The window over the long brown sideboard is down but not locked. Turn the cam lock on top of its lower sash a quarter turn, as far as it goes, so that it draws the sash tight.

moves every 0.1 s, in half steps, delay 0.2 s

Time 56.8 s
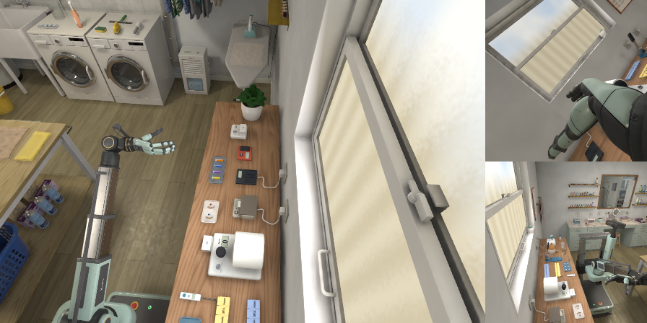C551 R418702446581504558558490419096t515488623i521606624m504606625r487607622e358719418

hold
Rt507504501i500503499m500501500
Rt537527501i501509496m500509499r500504499
Rt558557487i503525486m500522495r499513495
Rt550582467i505530479m500539482r497528485
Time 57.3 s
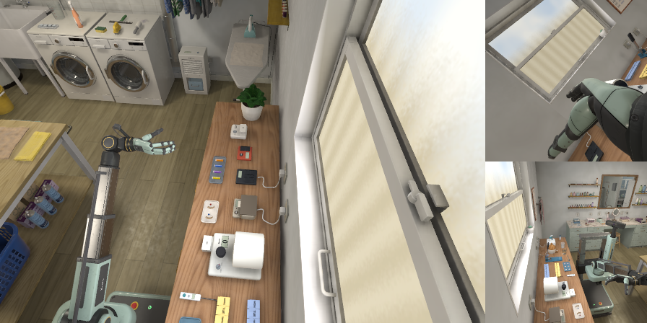C551 R418702446581504558558490419096t516489623i521606624m504606625r487607622e358719418

Rt510587453i505530475m500535479r496531480
Rt485561464i503516485r496521484
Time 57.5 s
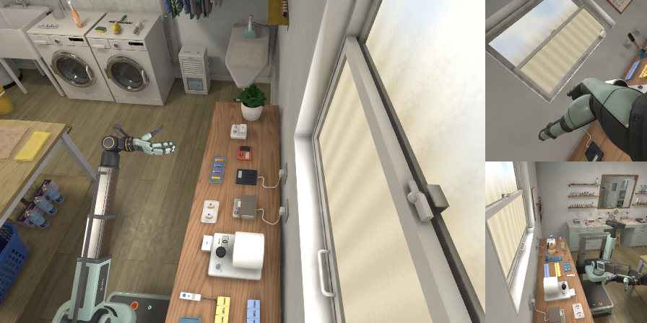C551 R418702446581504558558490419089t552512624i522615620m504617624r487612620e358719418

Rt480532480i501505495
Rt491510493i500498501m501501499r499502498
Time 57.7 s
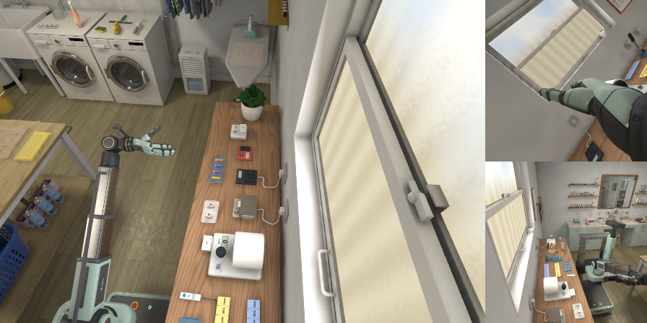C551 R418702446581504558558490419055t578570595i525635606m504644610r485634608e358719417

Rt497503498i498480512m501488509r500496504
Rt502497502i497458512m501464516r502477513
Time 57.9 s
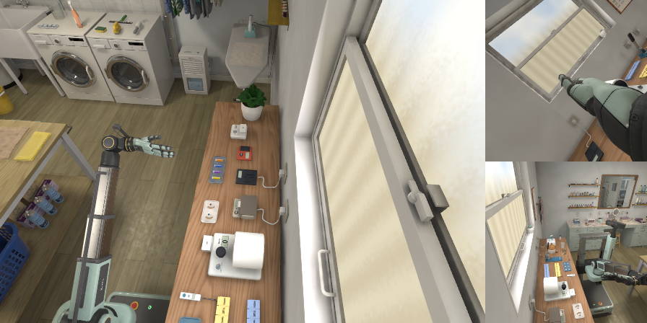C551 R418702446581504558558490419033t563599577i527642599m504651604r483642601e358719417

Rt502496504i497449502m500445510r503453512
Rt504495504i498461493m500449498r503450503
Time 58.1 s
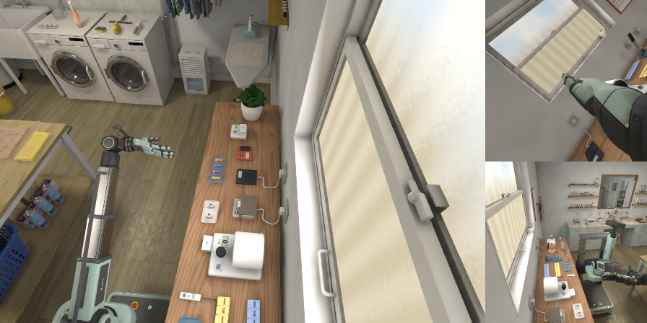C551 R418702446581504558558490419025t560601576i526635605m504648606r483641601e358719417

Rr502463494
hold
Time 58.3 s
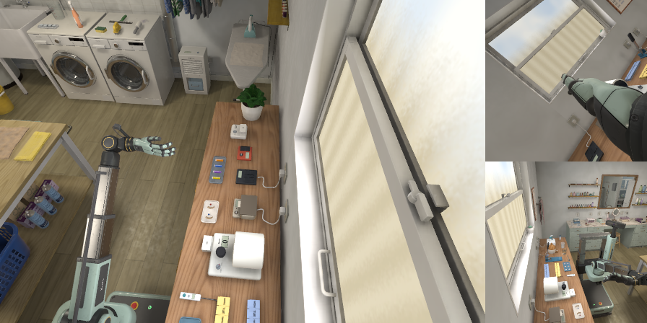C551 R418702446581504558558490419000t561599578i523599613m505615619r485617614e358719417

Rm500496498r501493496
Rt501499500r500497497
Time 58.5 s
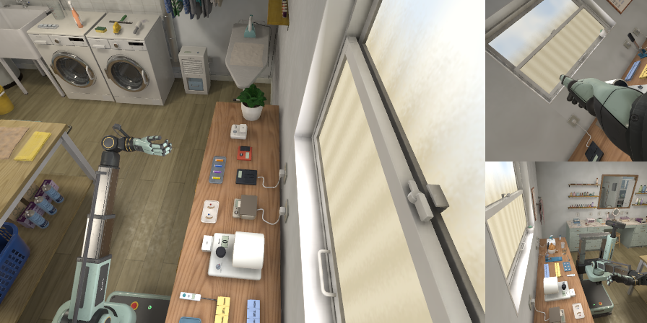C551 R418702446581504558558490419000t563597580i523582606m505588613r486586610e358719417

R502498501m500499499r500498498
R502492501e502494501
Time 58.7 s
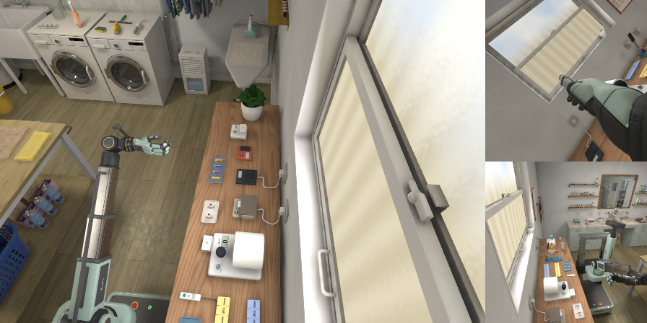C551 R418702446581504558558490419000t564596580i523581605m505585612r487580607e358719417

R500484500e498484499
R500472500e500474500
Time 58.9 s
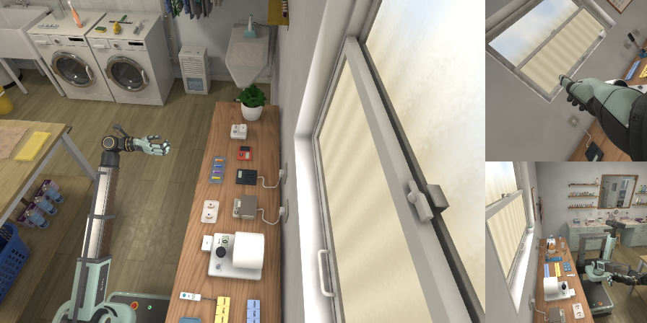C551 R418702446581504558558490419000t564596580i523581605m505584611r487578606e358719417

R500464500e500464500
R502456501e500456500
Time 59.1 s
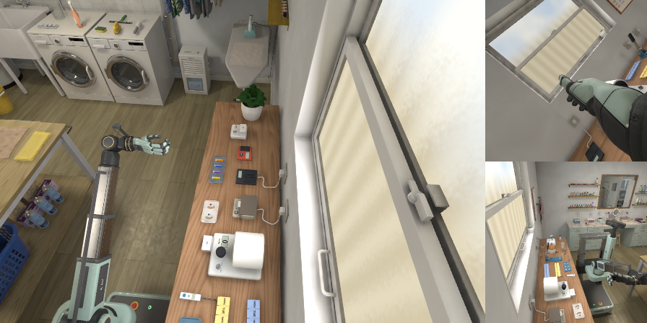C551 R418700446581504558558490419000t564595580i523581605m505584611r487578606e358718417

R502446501e502448501
R502436501e500438500
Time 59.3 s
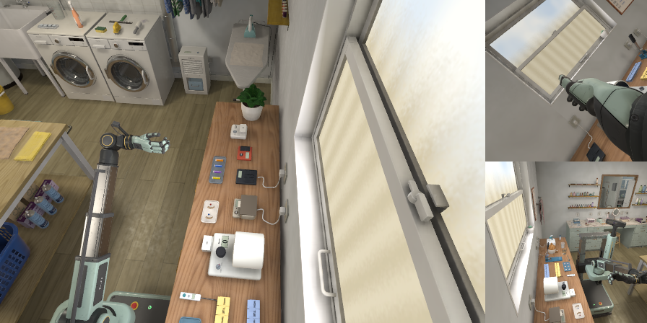C551 R418698446581504558558490419000t564595580i523581605m505584611r487578606e358716417

R500434500e499436502
R500432500e499434502
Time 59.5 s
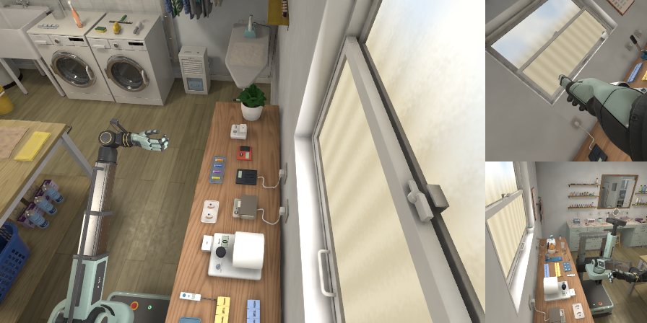C551 R418693446581504558558490419000t564595580i523581605m505584611r487578606e358712417

R499434502e499434502
R501438502e501438502
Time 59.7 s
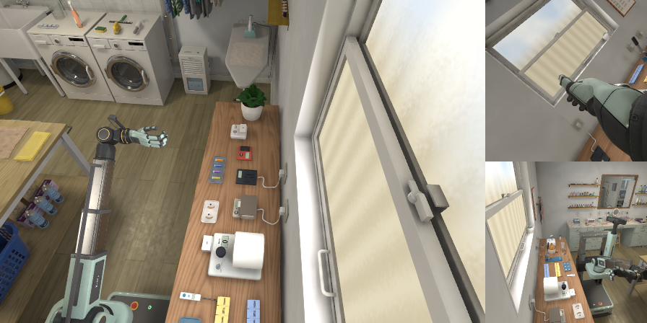C551 R418688446581504558558490419000t564595580i523581605m505584611r487578606e358707417

R501436502e502436501
R502438501e500438500
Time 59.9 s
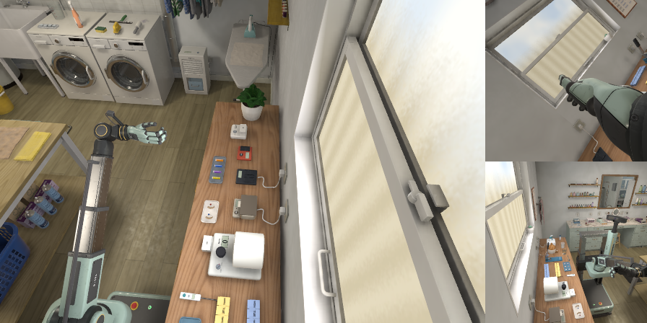C551 R417683446581504558558490419000t564595580i523581605m505584611r487578606e358702417

R500438500e500438500
R500436500e500436500
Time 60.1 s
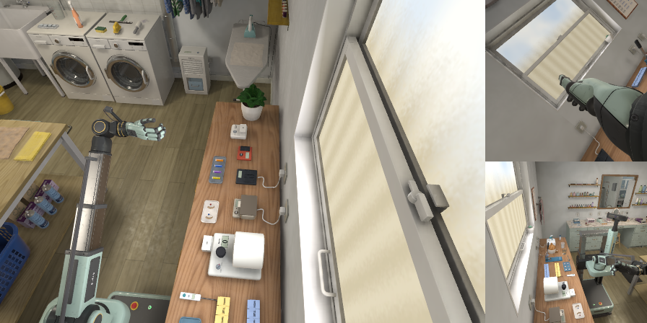C551 R418678447581504558558490419000t564595580i523581605m505584611r487578606e358697418

R500434500e500436500
R502436501e502438501
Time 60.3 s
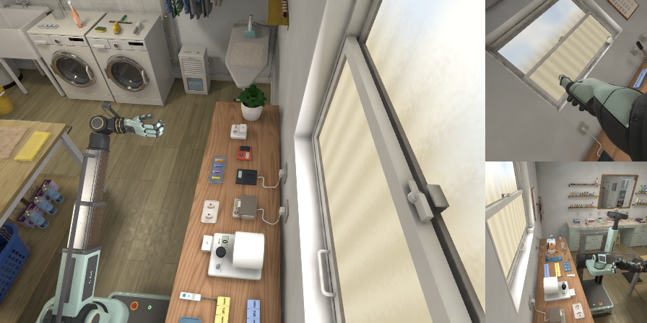C551 R418673446581504558558490419000t564595580i523581605m505584611r487578606e358692418

R502442501e500442500
R502442501e500442500
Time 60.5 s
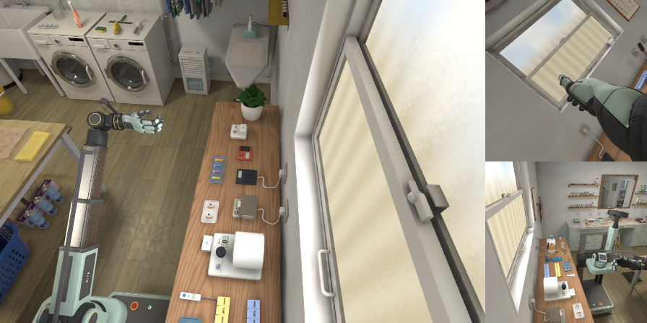C551 R417668446581504558558490419000t564595580i523581605m505584611r487578606e358687418

R502438501e500440500
R500446500e500446500
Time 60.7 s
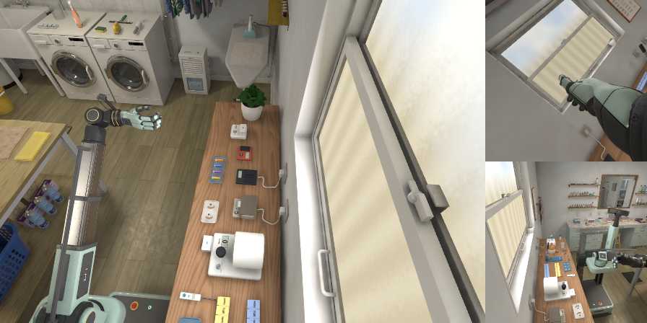C551 R418663446581504558558490419000t564595580i523581605m505584611r487578606e358682418

R500446500e500446500
R499444502e500444500
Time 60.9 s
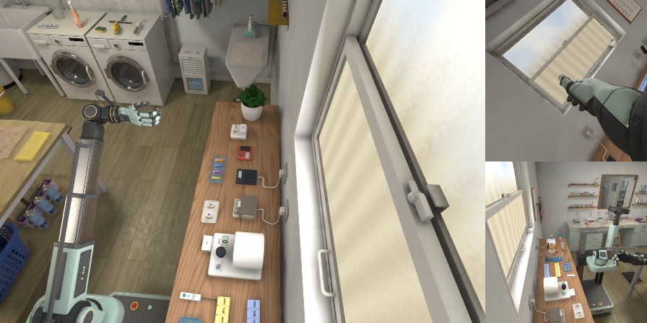C551 R418658446581504558558490419000t564595580i523581605m505584611r487578606e358677418

R501438502e502438501
R502440501e500440500
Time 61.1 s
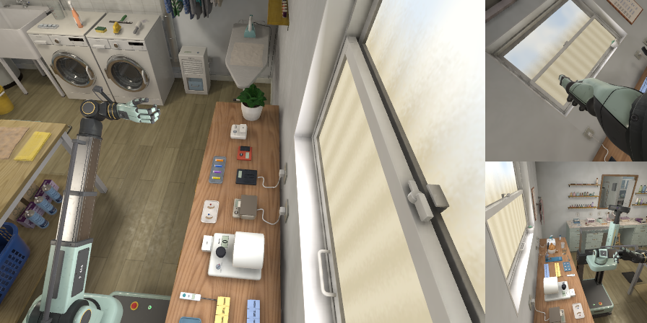C551 R417654446581504558558490419000t564595580i523581605m505584611r487578606e358673417

R502436501e500438500
R502444501e500444500
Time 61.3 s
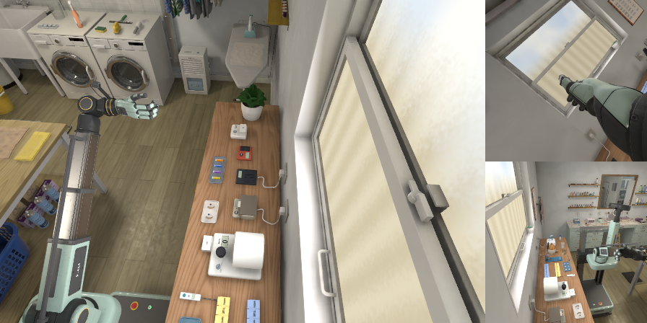C551 R417649446581504558558490419000t564595580i523581605m505584611r487578606e358668418

R500444500e500444500
R500442500e500442500
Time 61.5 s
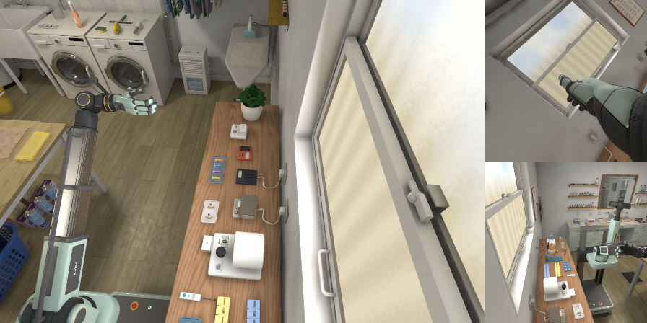C551 R418645446581504558558490419000t564595580i523581605m505584611r487578606e358664418

R500438500e500438500
R502436501e502438501
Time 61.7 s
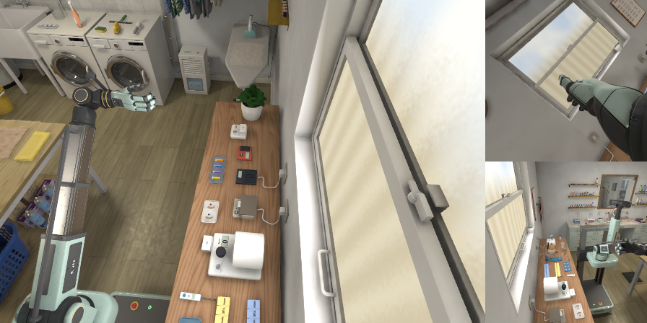C551 R418640446581504558558490419000t564595580i523581605m505584611r487578606e358659418

R501438502e501440502
R501442502e501442502
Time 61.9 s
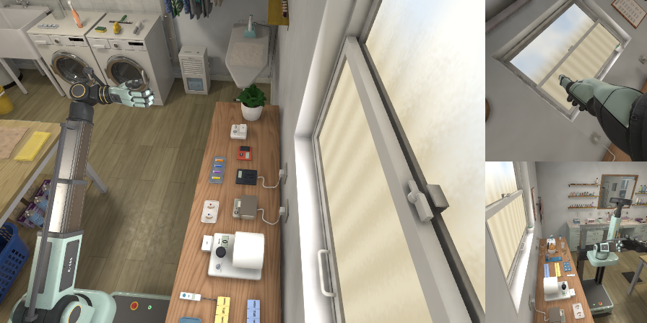C551 R417635446581504558558490419000t564595580i523581605m505584611r487578606e358654417

R502440501e499440502
R500440500e500440500
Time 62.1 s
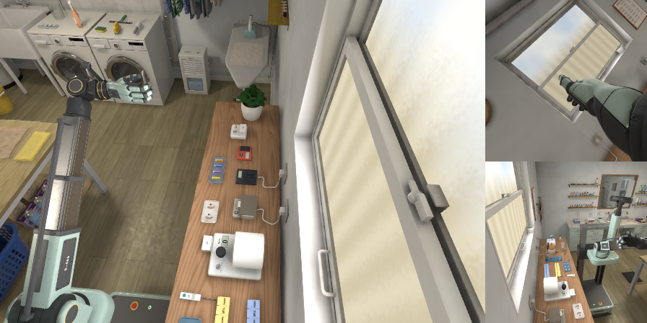C551 R418631446581504558558490419000t564595580i523581605m505584611r487578606e358649418

R502440501e500440500
R502446501e500446500
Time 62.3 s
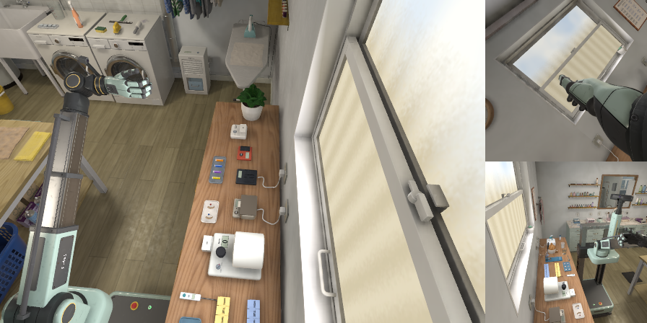C551 R418626446581504558558490419000t564595580i523581605m505584611r487578606e358645418

R502454501e500452500
R500464500
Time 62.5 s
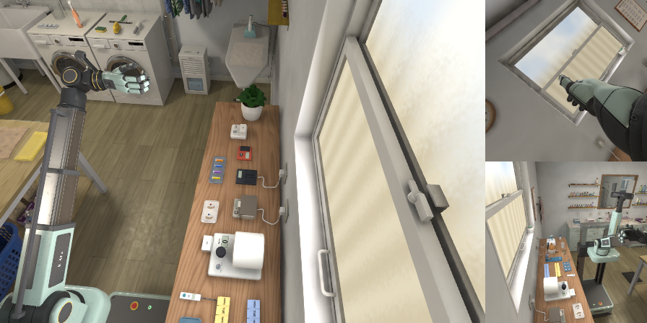C551 R418621446581504558558490419000t564595580i523581605m505584611r487578606e358640418

R500472500e500474500
hold
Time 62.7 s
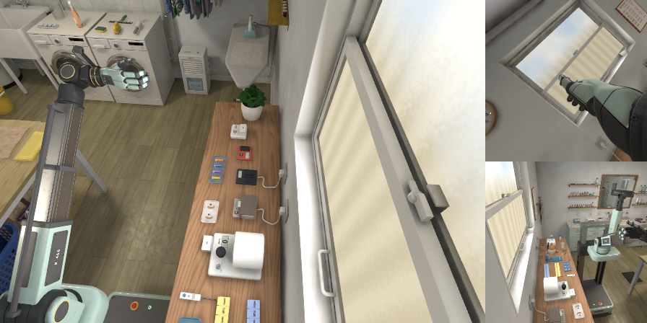C551 R418618446581504558558490419000t564595580i523581605m505584611r487578606e358636418

hold
hold
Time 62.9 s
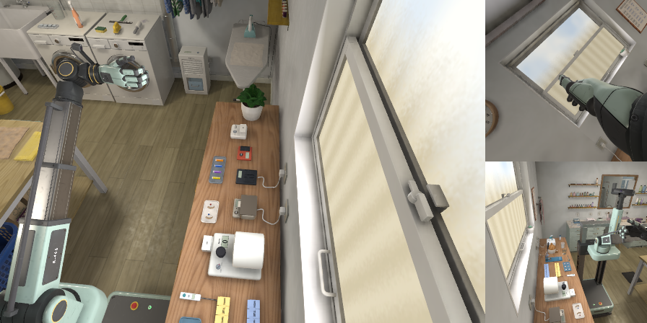C551 R417616446581504558558490419000t564595580i523581605m505584611r487578606e358634417

hold
R511494490496500501500
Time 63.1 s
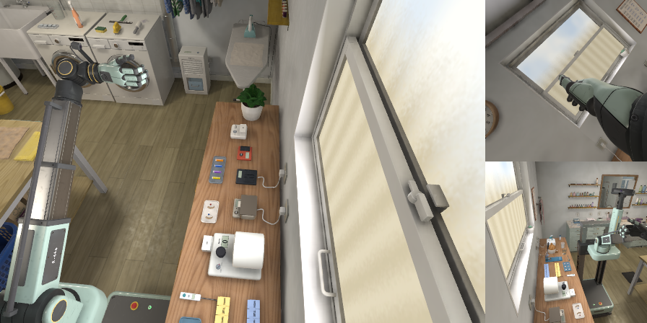C551 R417615446581504558558490419000t564595580i523581605m505584611r487578606e358633417

R521492477494502500500
R539488456487504501500
R554486438481504501500
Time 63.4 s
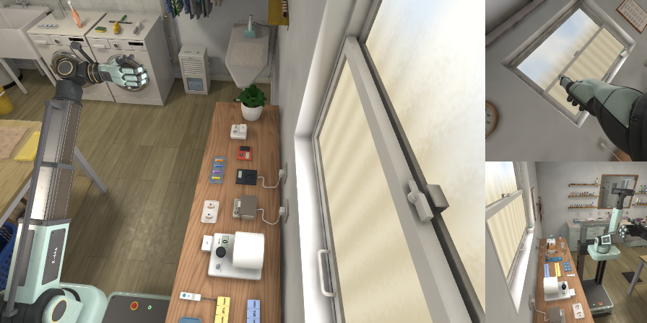C551 R418615446581504558558490419000t564595580i523581605m505584611r487578606e358633417

R571484420475506502500
R584480404470506502500
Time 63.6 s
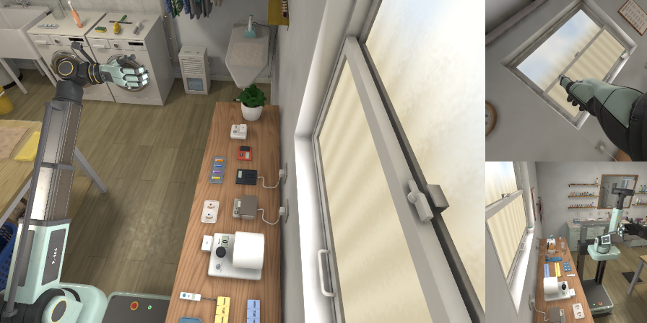C551 R420615443582506557558488419000t564595580i523581605m505584611r487578606e360632415

R590478396468508502500
R591476392468508502500
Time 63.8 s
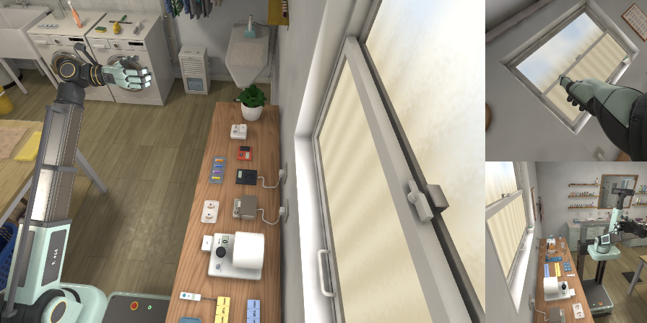C551 R425614438582510556557483420000t564595580i523581605m505584611r487578606e365631410

R591476392468510502500
R593478392468510502500
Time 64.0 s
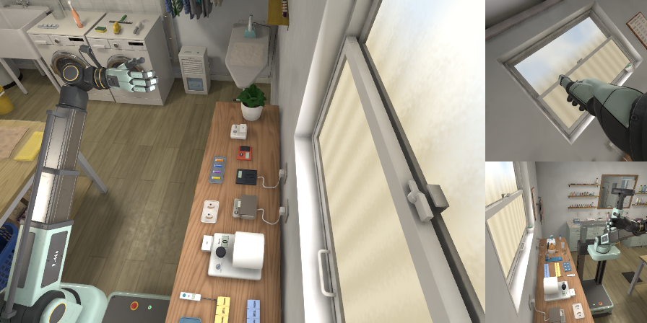C551 R432612430583515553556476420000t564595580i523581605m505584611r487578606e370629403

R593478392468510502500
R593478392467508501500
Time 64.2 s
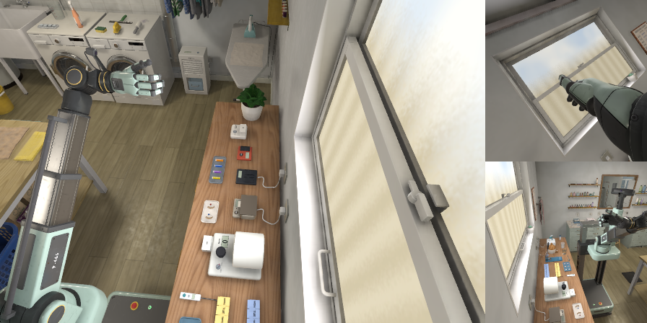C551 R439611421584520550554470421000t564595580i523581605m505584611r487578606e376627396

R593476392466508503500
R593476392466508503500
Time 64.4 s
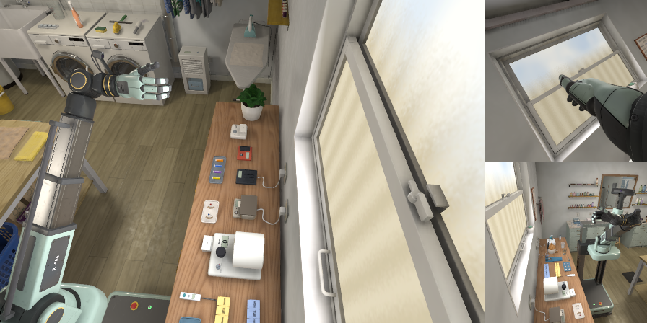C551 R447609412585525546552463423000t564595580i523581605m505584611r487578606e382626390

R593476392468510502500
R593478392468510502500
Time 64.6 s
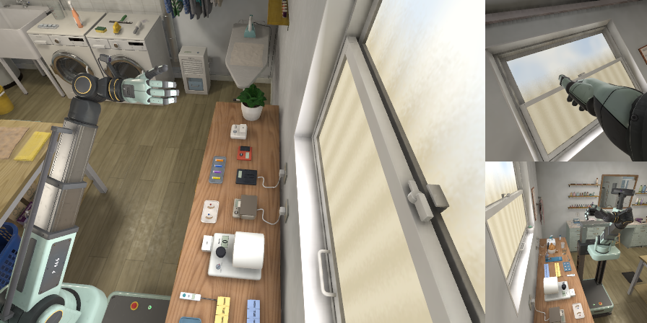C551 R454608403586530542551457426000t564595580i523581605m505584611r487578606e388624383

R593478392467510501500
R591478392467508501500
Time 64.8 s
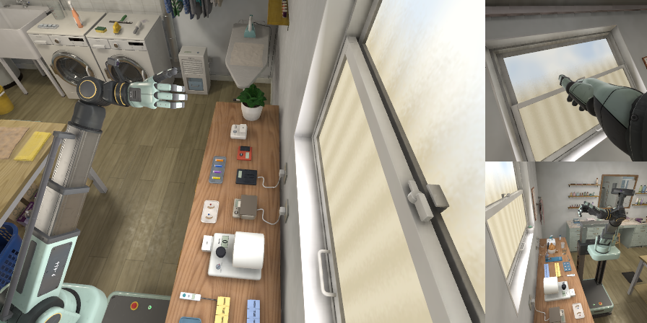C551 R461606394586534537550451429000t564595580i523581605m505584611r487578606e395622377

R591478392467508501500
R590478394467508501500
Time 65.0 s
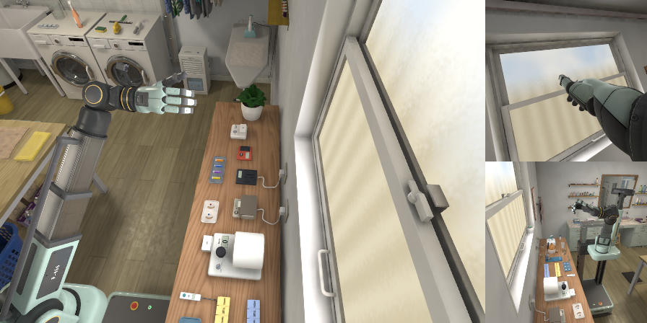C551 R469605386587538532549445432000t564595580i523581605m505584611r487578606e401620370

R592478394467510501500
R592478394468510502500
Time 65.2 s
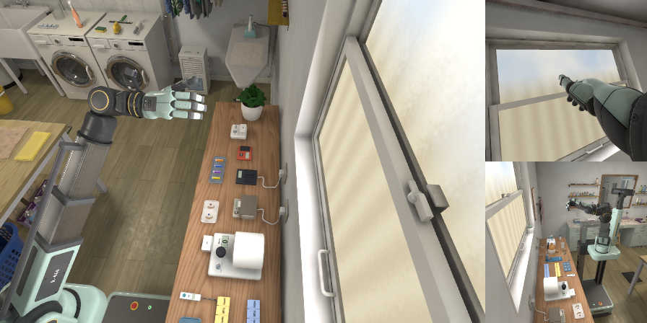C551 R476603377587541526548439437000t564595580i523581605m505584611r487578606e407619364

R592480394468510502500
R592480394468508502500
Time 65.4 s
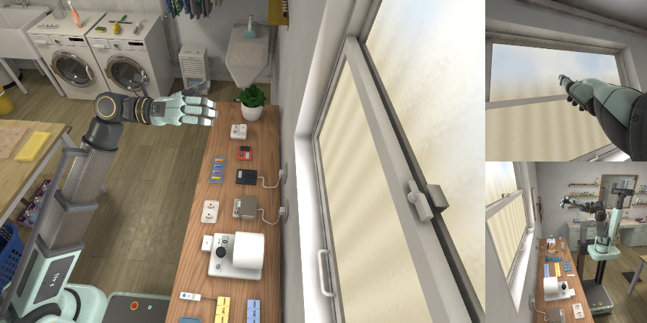C551 R483601368588544521547434442000t564595580i523581605m505584611r487578606e413617358

R592480394467508501500
R592478394467508501500
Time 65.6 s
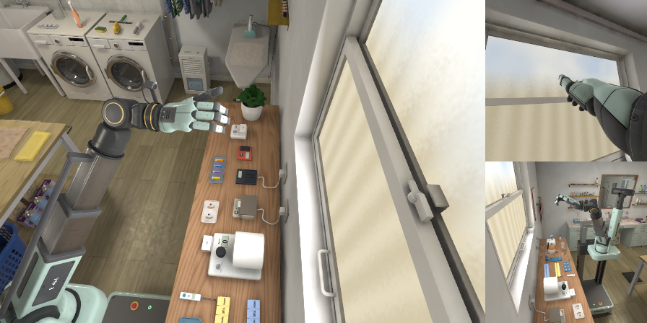C551 R491600359588546515546429446000t564595580i523581605m505584611r487578606e420616352

R592478394467508501500
R592478394467510501500
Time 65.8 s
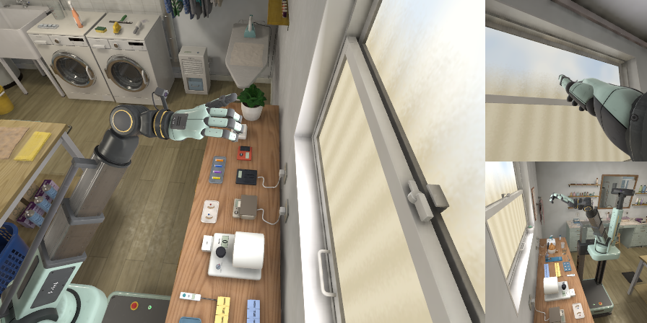C551 R498599350587548509546425452000t564595580i523581605m505584611r487578606e426615345

R592480394467510501500
R592480394467510501500
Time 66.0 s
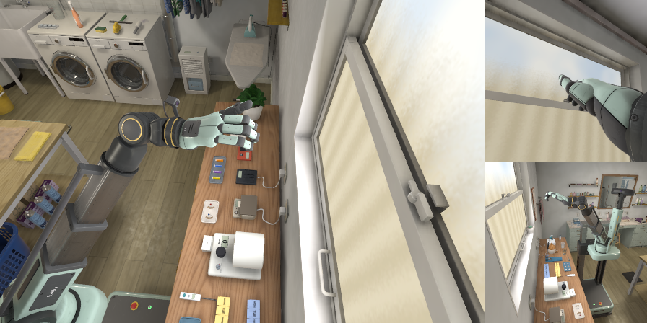C551 R505597341587549502545421458000t564595580i523581605m505584611r487578606e433613339

R592480394467508501500
R592480396468508502500
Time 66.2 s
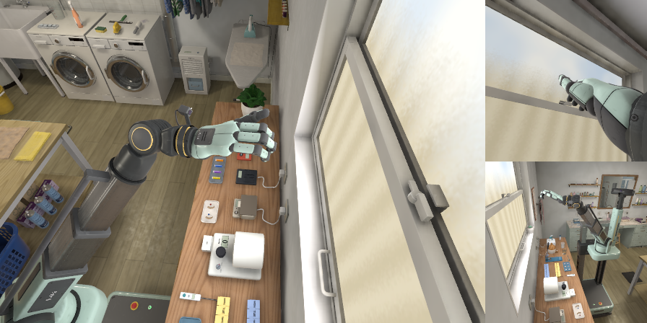C551 R513596333587549496545418465000t564595580i523581605m505584611r487578606e440612333

R589480398468508502500
R586482401468508502500
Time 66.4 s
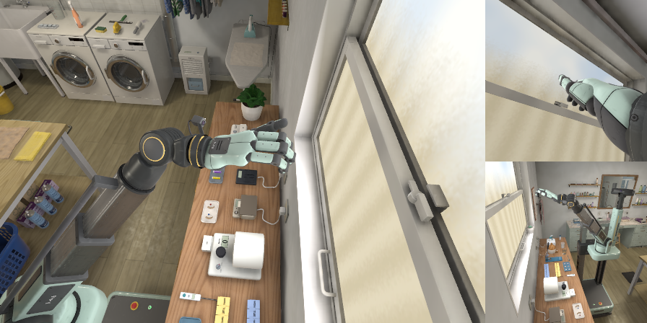C551 R520594324587549489544415471000t564595580i523581605m505584611r487578606e446611327

R578484411473508501500
R566484424477506500500
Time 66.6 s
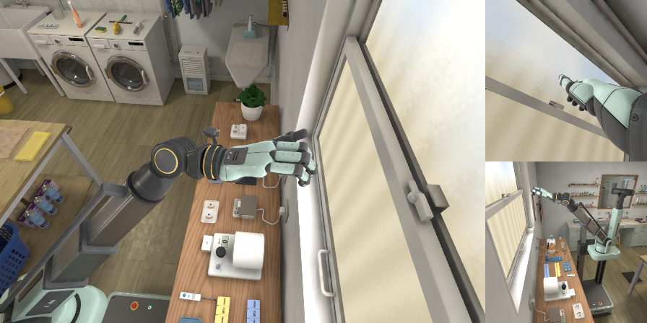C551 R527593315586548483545413478000t564595580i523581605m505584611r487578606e453609321

R548488444482504499500
R534490459485504500500
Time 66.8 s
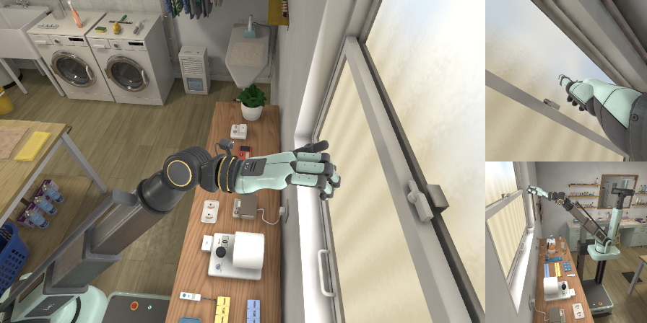C551 R534591307585547478545412484000t564595580i523581605m505584611r487578606e459608315

R520494478
hold
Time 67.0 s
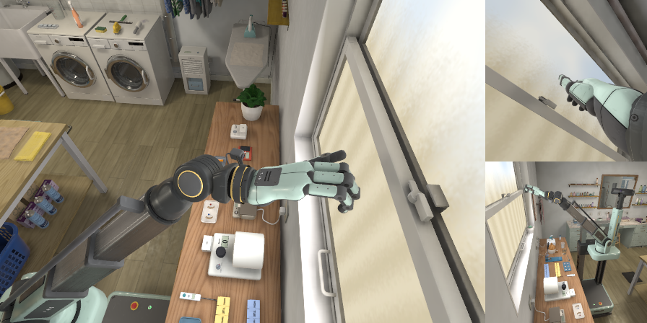C551 R539590301585546474545411488000t564595580i523581605m505584611r487578606e464608311

hold
hold
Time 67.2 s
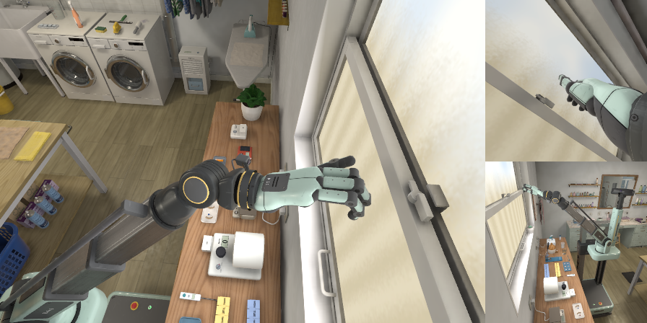C551 R541590299584545472545411491000t564595580i523581605m505584611r487578606e466608309

hold
hold
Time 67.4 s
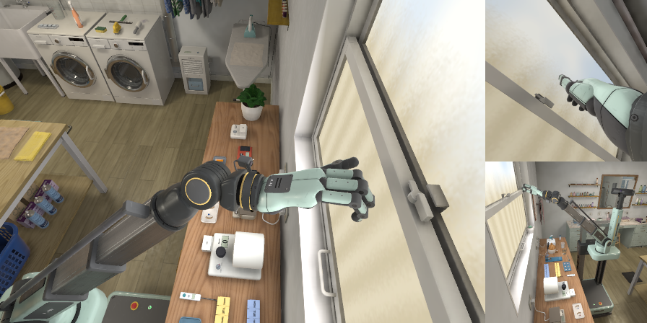C551 R542590298584545471545411491000t564595580i523581605m505584611r487578606e467607308

hold
R497498505
R496498507
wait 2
R499498504
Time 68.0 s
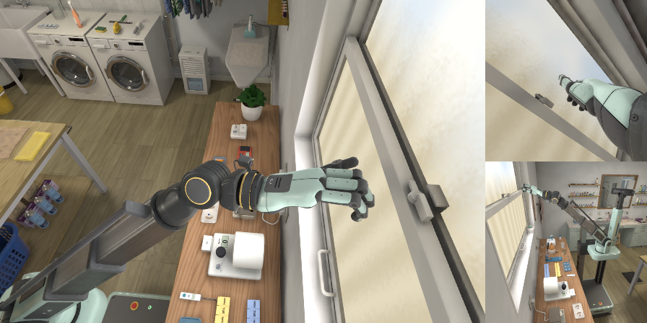C551 R541590298584545471545411491000t564595580i523581605m505584611r487578606e466607309

hold
hold
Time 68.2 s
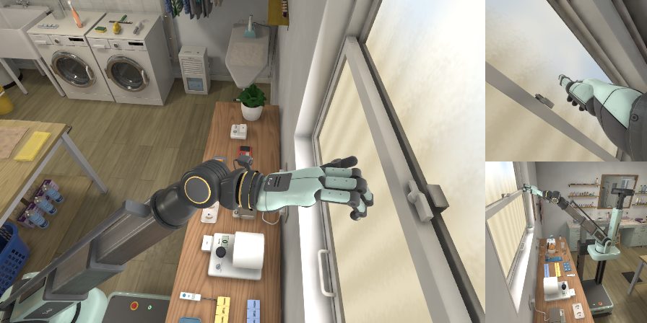C551 R541590299584545471545411491000t564595580i523581605m505584611r487578606e466607309

R508498500
R519498497
R539498494
R555498490500498500500
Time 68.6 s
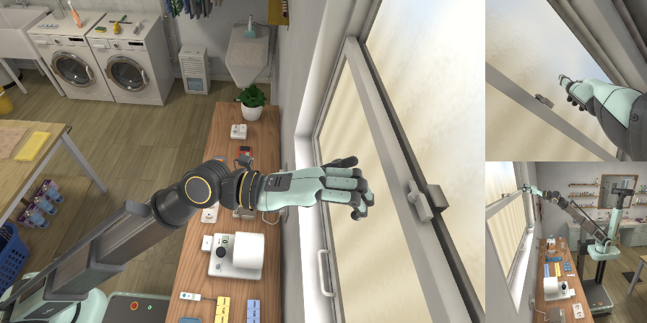C551 R542590299584545471545411491000t564595580i523581605m505584611r487578606e467607309

R574498487
R590498483
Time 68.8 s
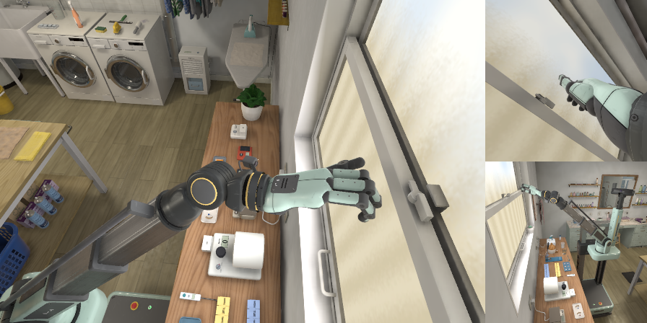C551 R545590298584545471545411491000t564595580i523581605m505584611r487578606e469607308

R595498484
R594500488500498500500
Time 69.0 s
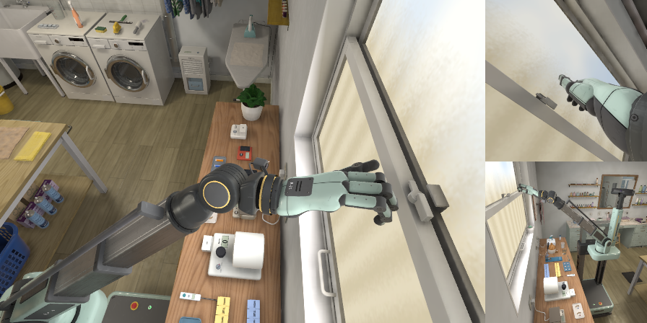C551 R551589296585545472545411491000t564595580i523581605m505584611r487578606e474607307

R581498491
R568500495
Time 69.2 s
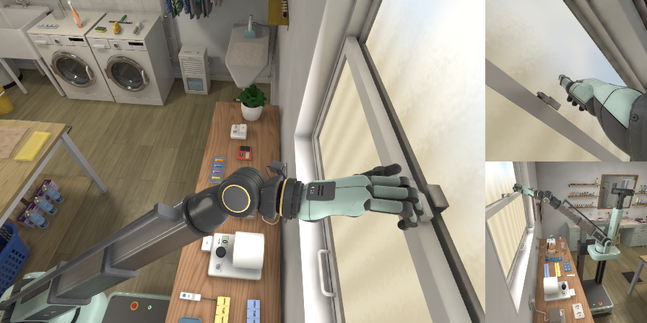C551 R559590295585546472545411491000t564595580i523581605m505584611r487578606e481606306

R552504497
R539508500
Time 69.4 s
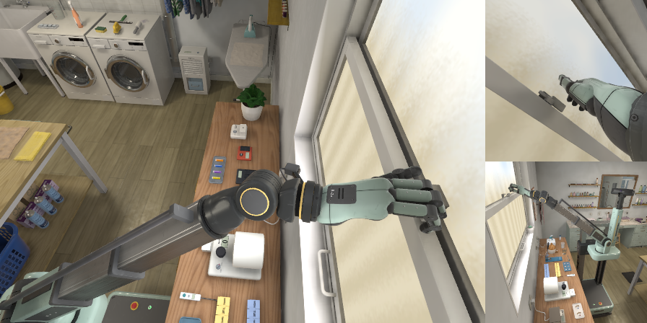C551 R565590294585546473545411492000t564595580i523581605m505584611r487578606e487606304

R524516502
R514522502
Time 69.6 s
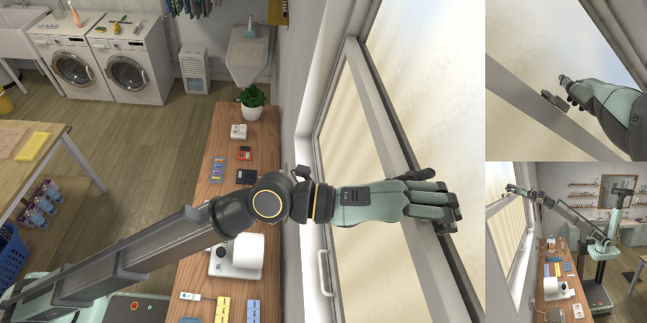C551 R570590294585546473545411492000t564595580i523581605m505584611r487578606e492606304

R505522503
R499520502
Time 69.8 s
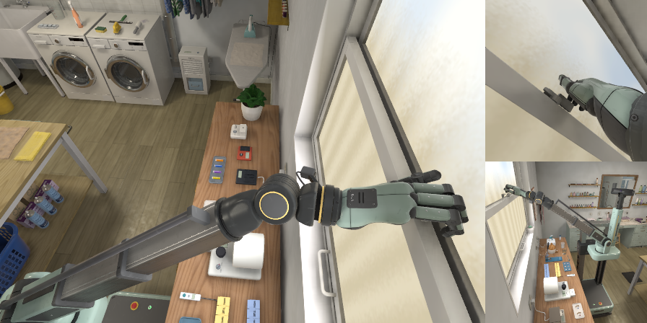C551 R572591293585545473545411492000t564595580i523581605m505584611r487578606e495607304

R493514504
R487510503
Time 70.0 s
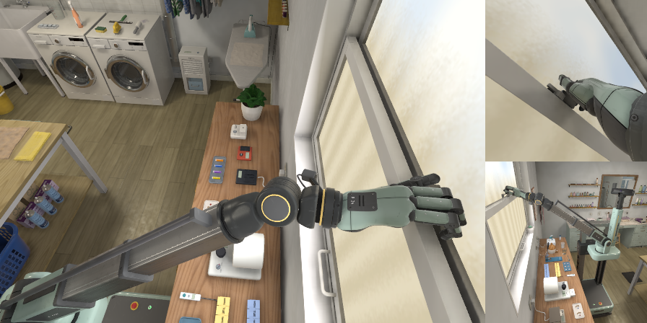C551 R573593293585545473545411492000t564595580i523581605m505584611r487578606e495609304

R481504503
R477500502
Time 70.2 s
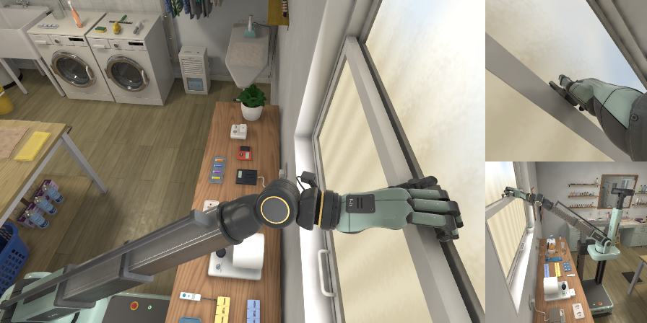C551 R572595293585545473545411492000t564595580i523581605m505584611r487578606e495610304

R472498505
R467496508
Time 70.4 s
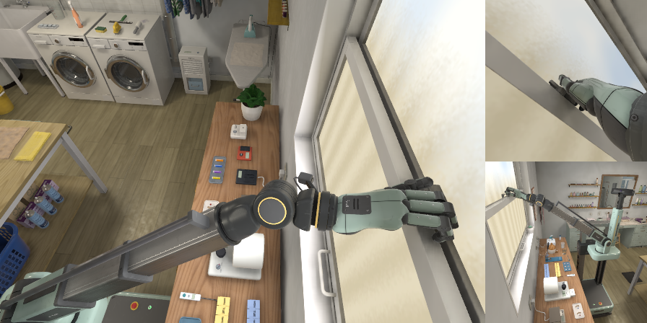C551 R571595293585545473545411492000t564595580i523581605m505584611r487578606e494611304

R460494512
R454492517i500495497
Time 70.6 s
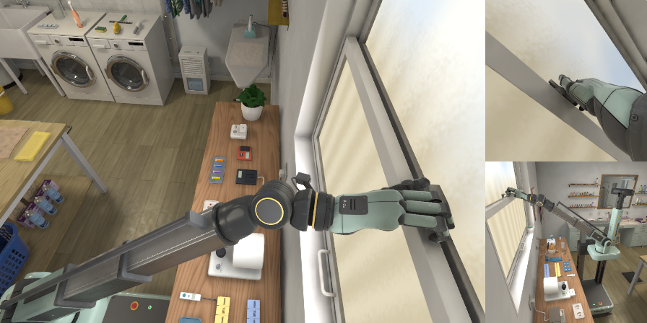C551 R570596293585546473545411492000t564595580i523584606m505584611r487578606e493611303

R453492523i500493497
R457494530i500492496
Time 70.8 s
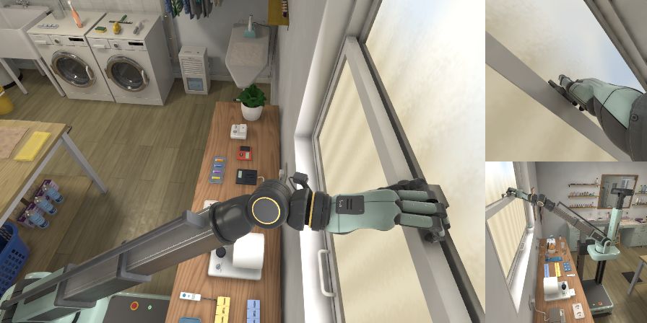C551 R568596293584547472546412491000t564595580i523585607m505584611r487578606e491611304

R464494536
R468494541i500493496
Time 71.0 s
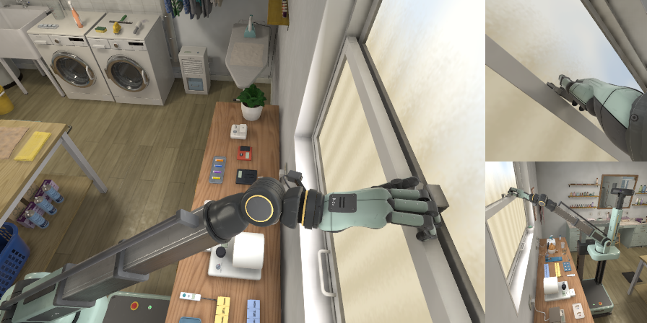C551 R565596294584547472546412491000t564595580i523584607m505584611r487578606e488611305

R476494543i501493496
R480496544i501493496
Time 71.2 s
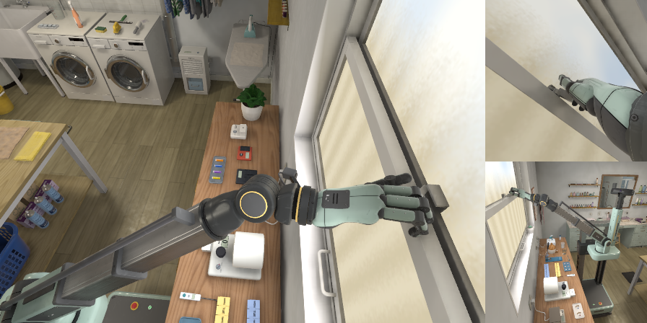C551 R563596296584547472546412491000t564595580i522583606m505584611r487578606e486611306

R484496543
R489496541i502494497
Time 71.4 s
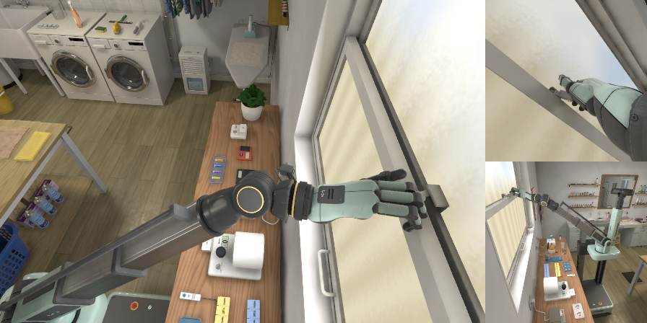C551 R562596298584547473546412490000t564595580i522581605m505584611r487578606e485611308

R492496537
R493496533
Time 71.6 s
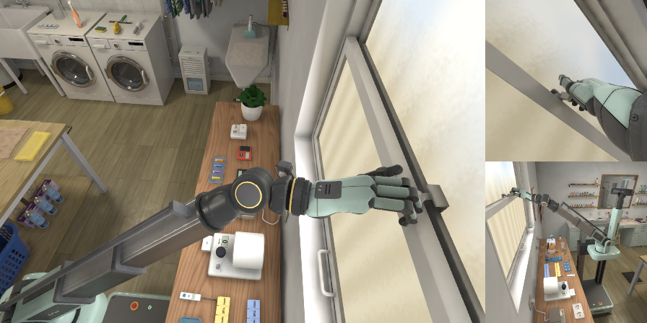C551 R562596300584547473546412490000t564595580i522581604m505584611r487578606e485611310

hold
hold
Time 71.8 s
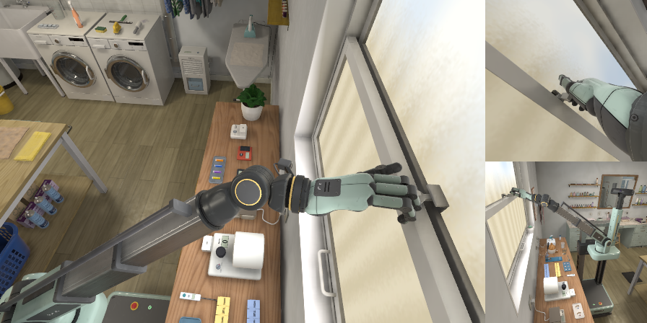C551 R562596301584547473546412489000t564595580i521580604m505584611r487578606e485611311

Ri504495498
hold
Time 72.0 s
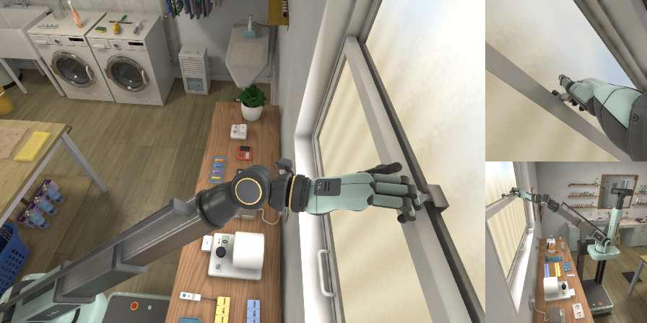C551 R562596301584547473546412489000t564595580i521580604m505584611r487578606e485611312

hold
R492496521
R489496511i505495498
R480496497
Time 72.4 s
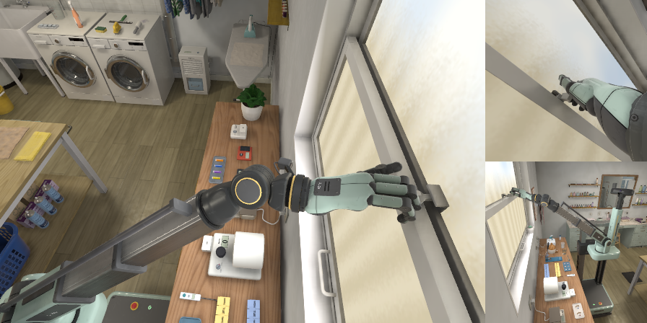C551 R562596301584547473545412488000t564595580i521580605m505584611r487578606e485611312

R467494485
R443490481
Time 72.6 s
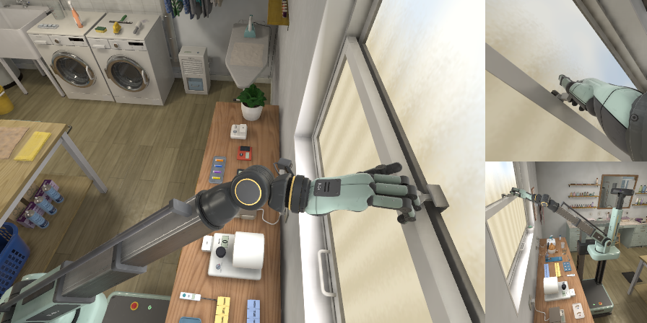C551 R562596300584547473545412489000t564595580i522580605m505584611r487578606e485611312

R418486480i502496498
R398486485
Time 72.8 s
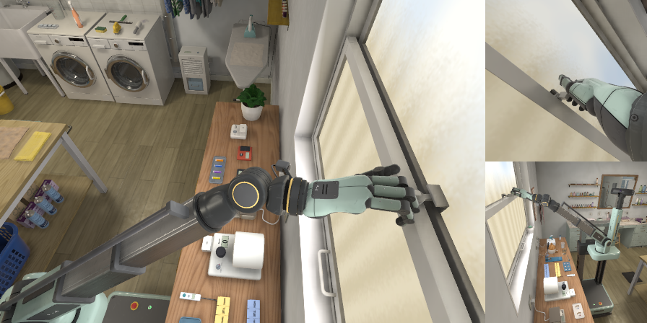C551 R560595299584547473546412490000t564595580i525578604m505584611r487578606e484611310

R391488490i499503502
R393488498i498504502
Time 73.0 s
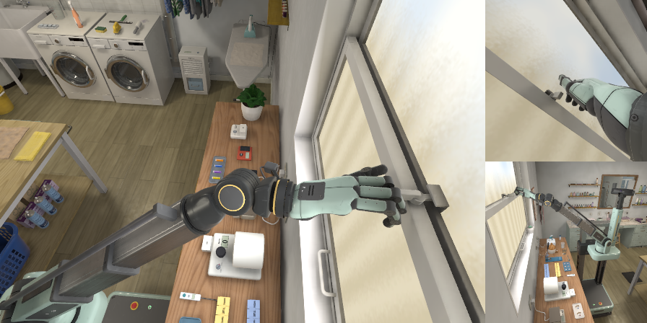C551 R553594298585546473545411491000t564595580i526576603m505584611r487578606e479611308

R399488506i497504502
R414488510
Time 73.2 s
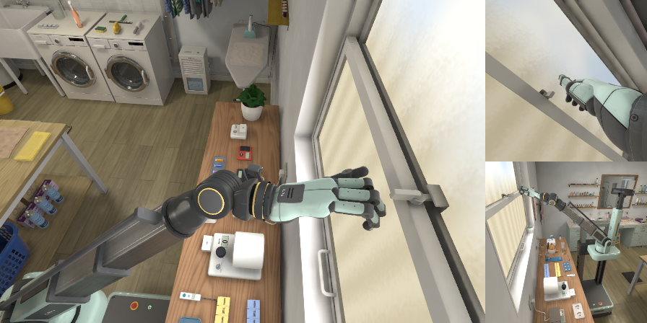C551 R544593297585545473545411491000t564595580i526577604m505584611r487578606e471611306

R429490510
R446492508
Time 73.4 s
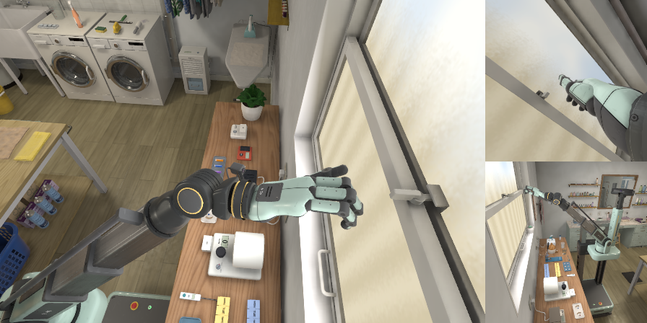C551 R537592297585545473545411492000t564595580i524580605m505584611r487578606e463611306

R461494506
hold
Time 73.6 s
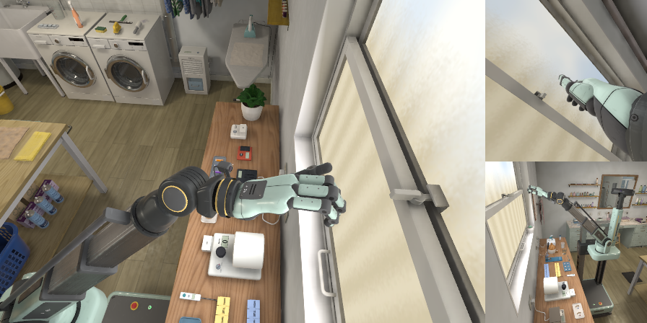C551 R531592297585545473545411492000t564595580i523580605m505584611r487578606e458610307

R489498503
hold
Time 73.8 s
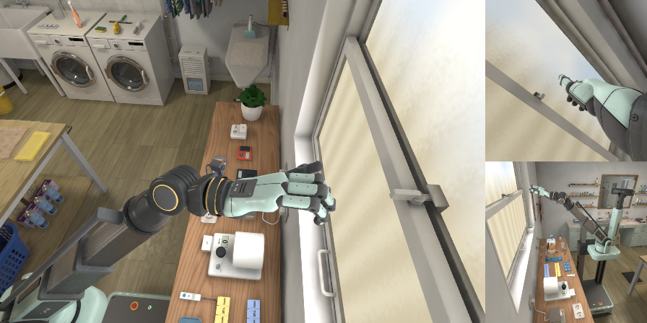C551 R528591298585545473545411492000t564595580i523580605m505584611r487578606e454610307

hold
R499498504
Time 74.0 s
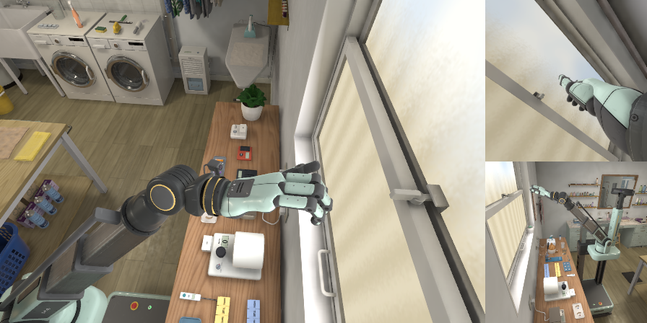C551 R527592298585545473545411492000t564595580i523580605m505584611r487578606e453610307

hold
hold
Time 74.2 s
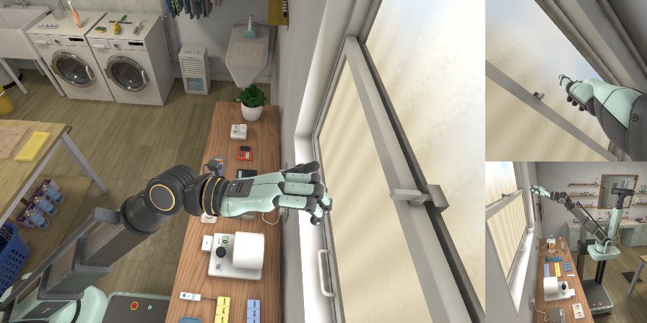C551 R527591298585545473545411492000t564595580i523580605m505584611r487578606e453610307

hold
hold
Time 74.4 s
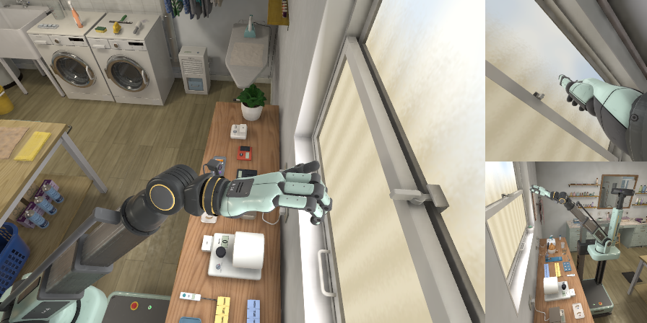C551 R527591298585545473545411492000t564595580i523580605m505584611r487578606e453610307

hold
hold
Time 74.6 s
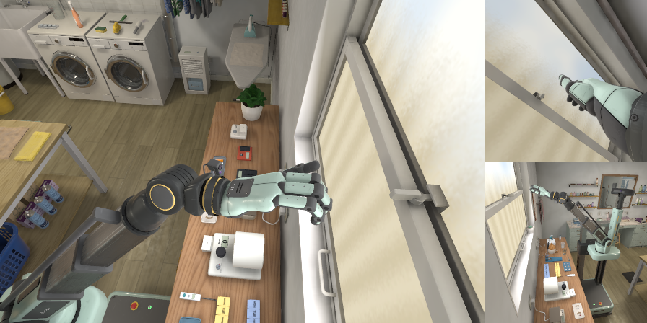C551 R527591298585545473545411492000t564595580i523580605m505584611r487578606e453610307

hold
hold
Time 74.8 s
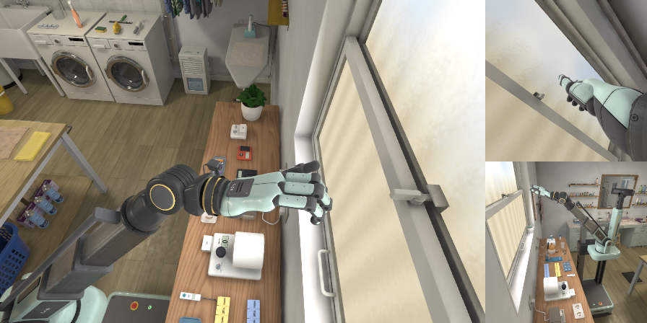C551 R527591298585545473545411492000t564595580i523580605m505584611r487578606e453610307

done
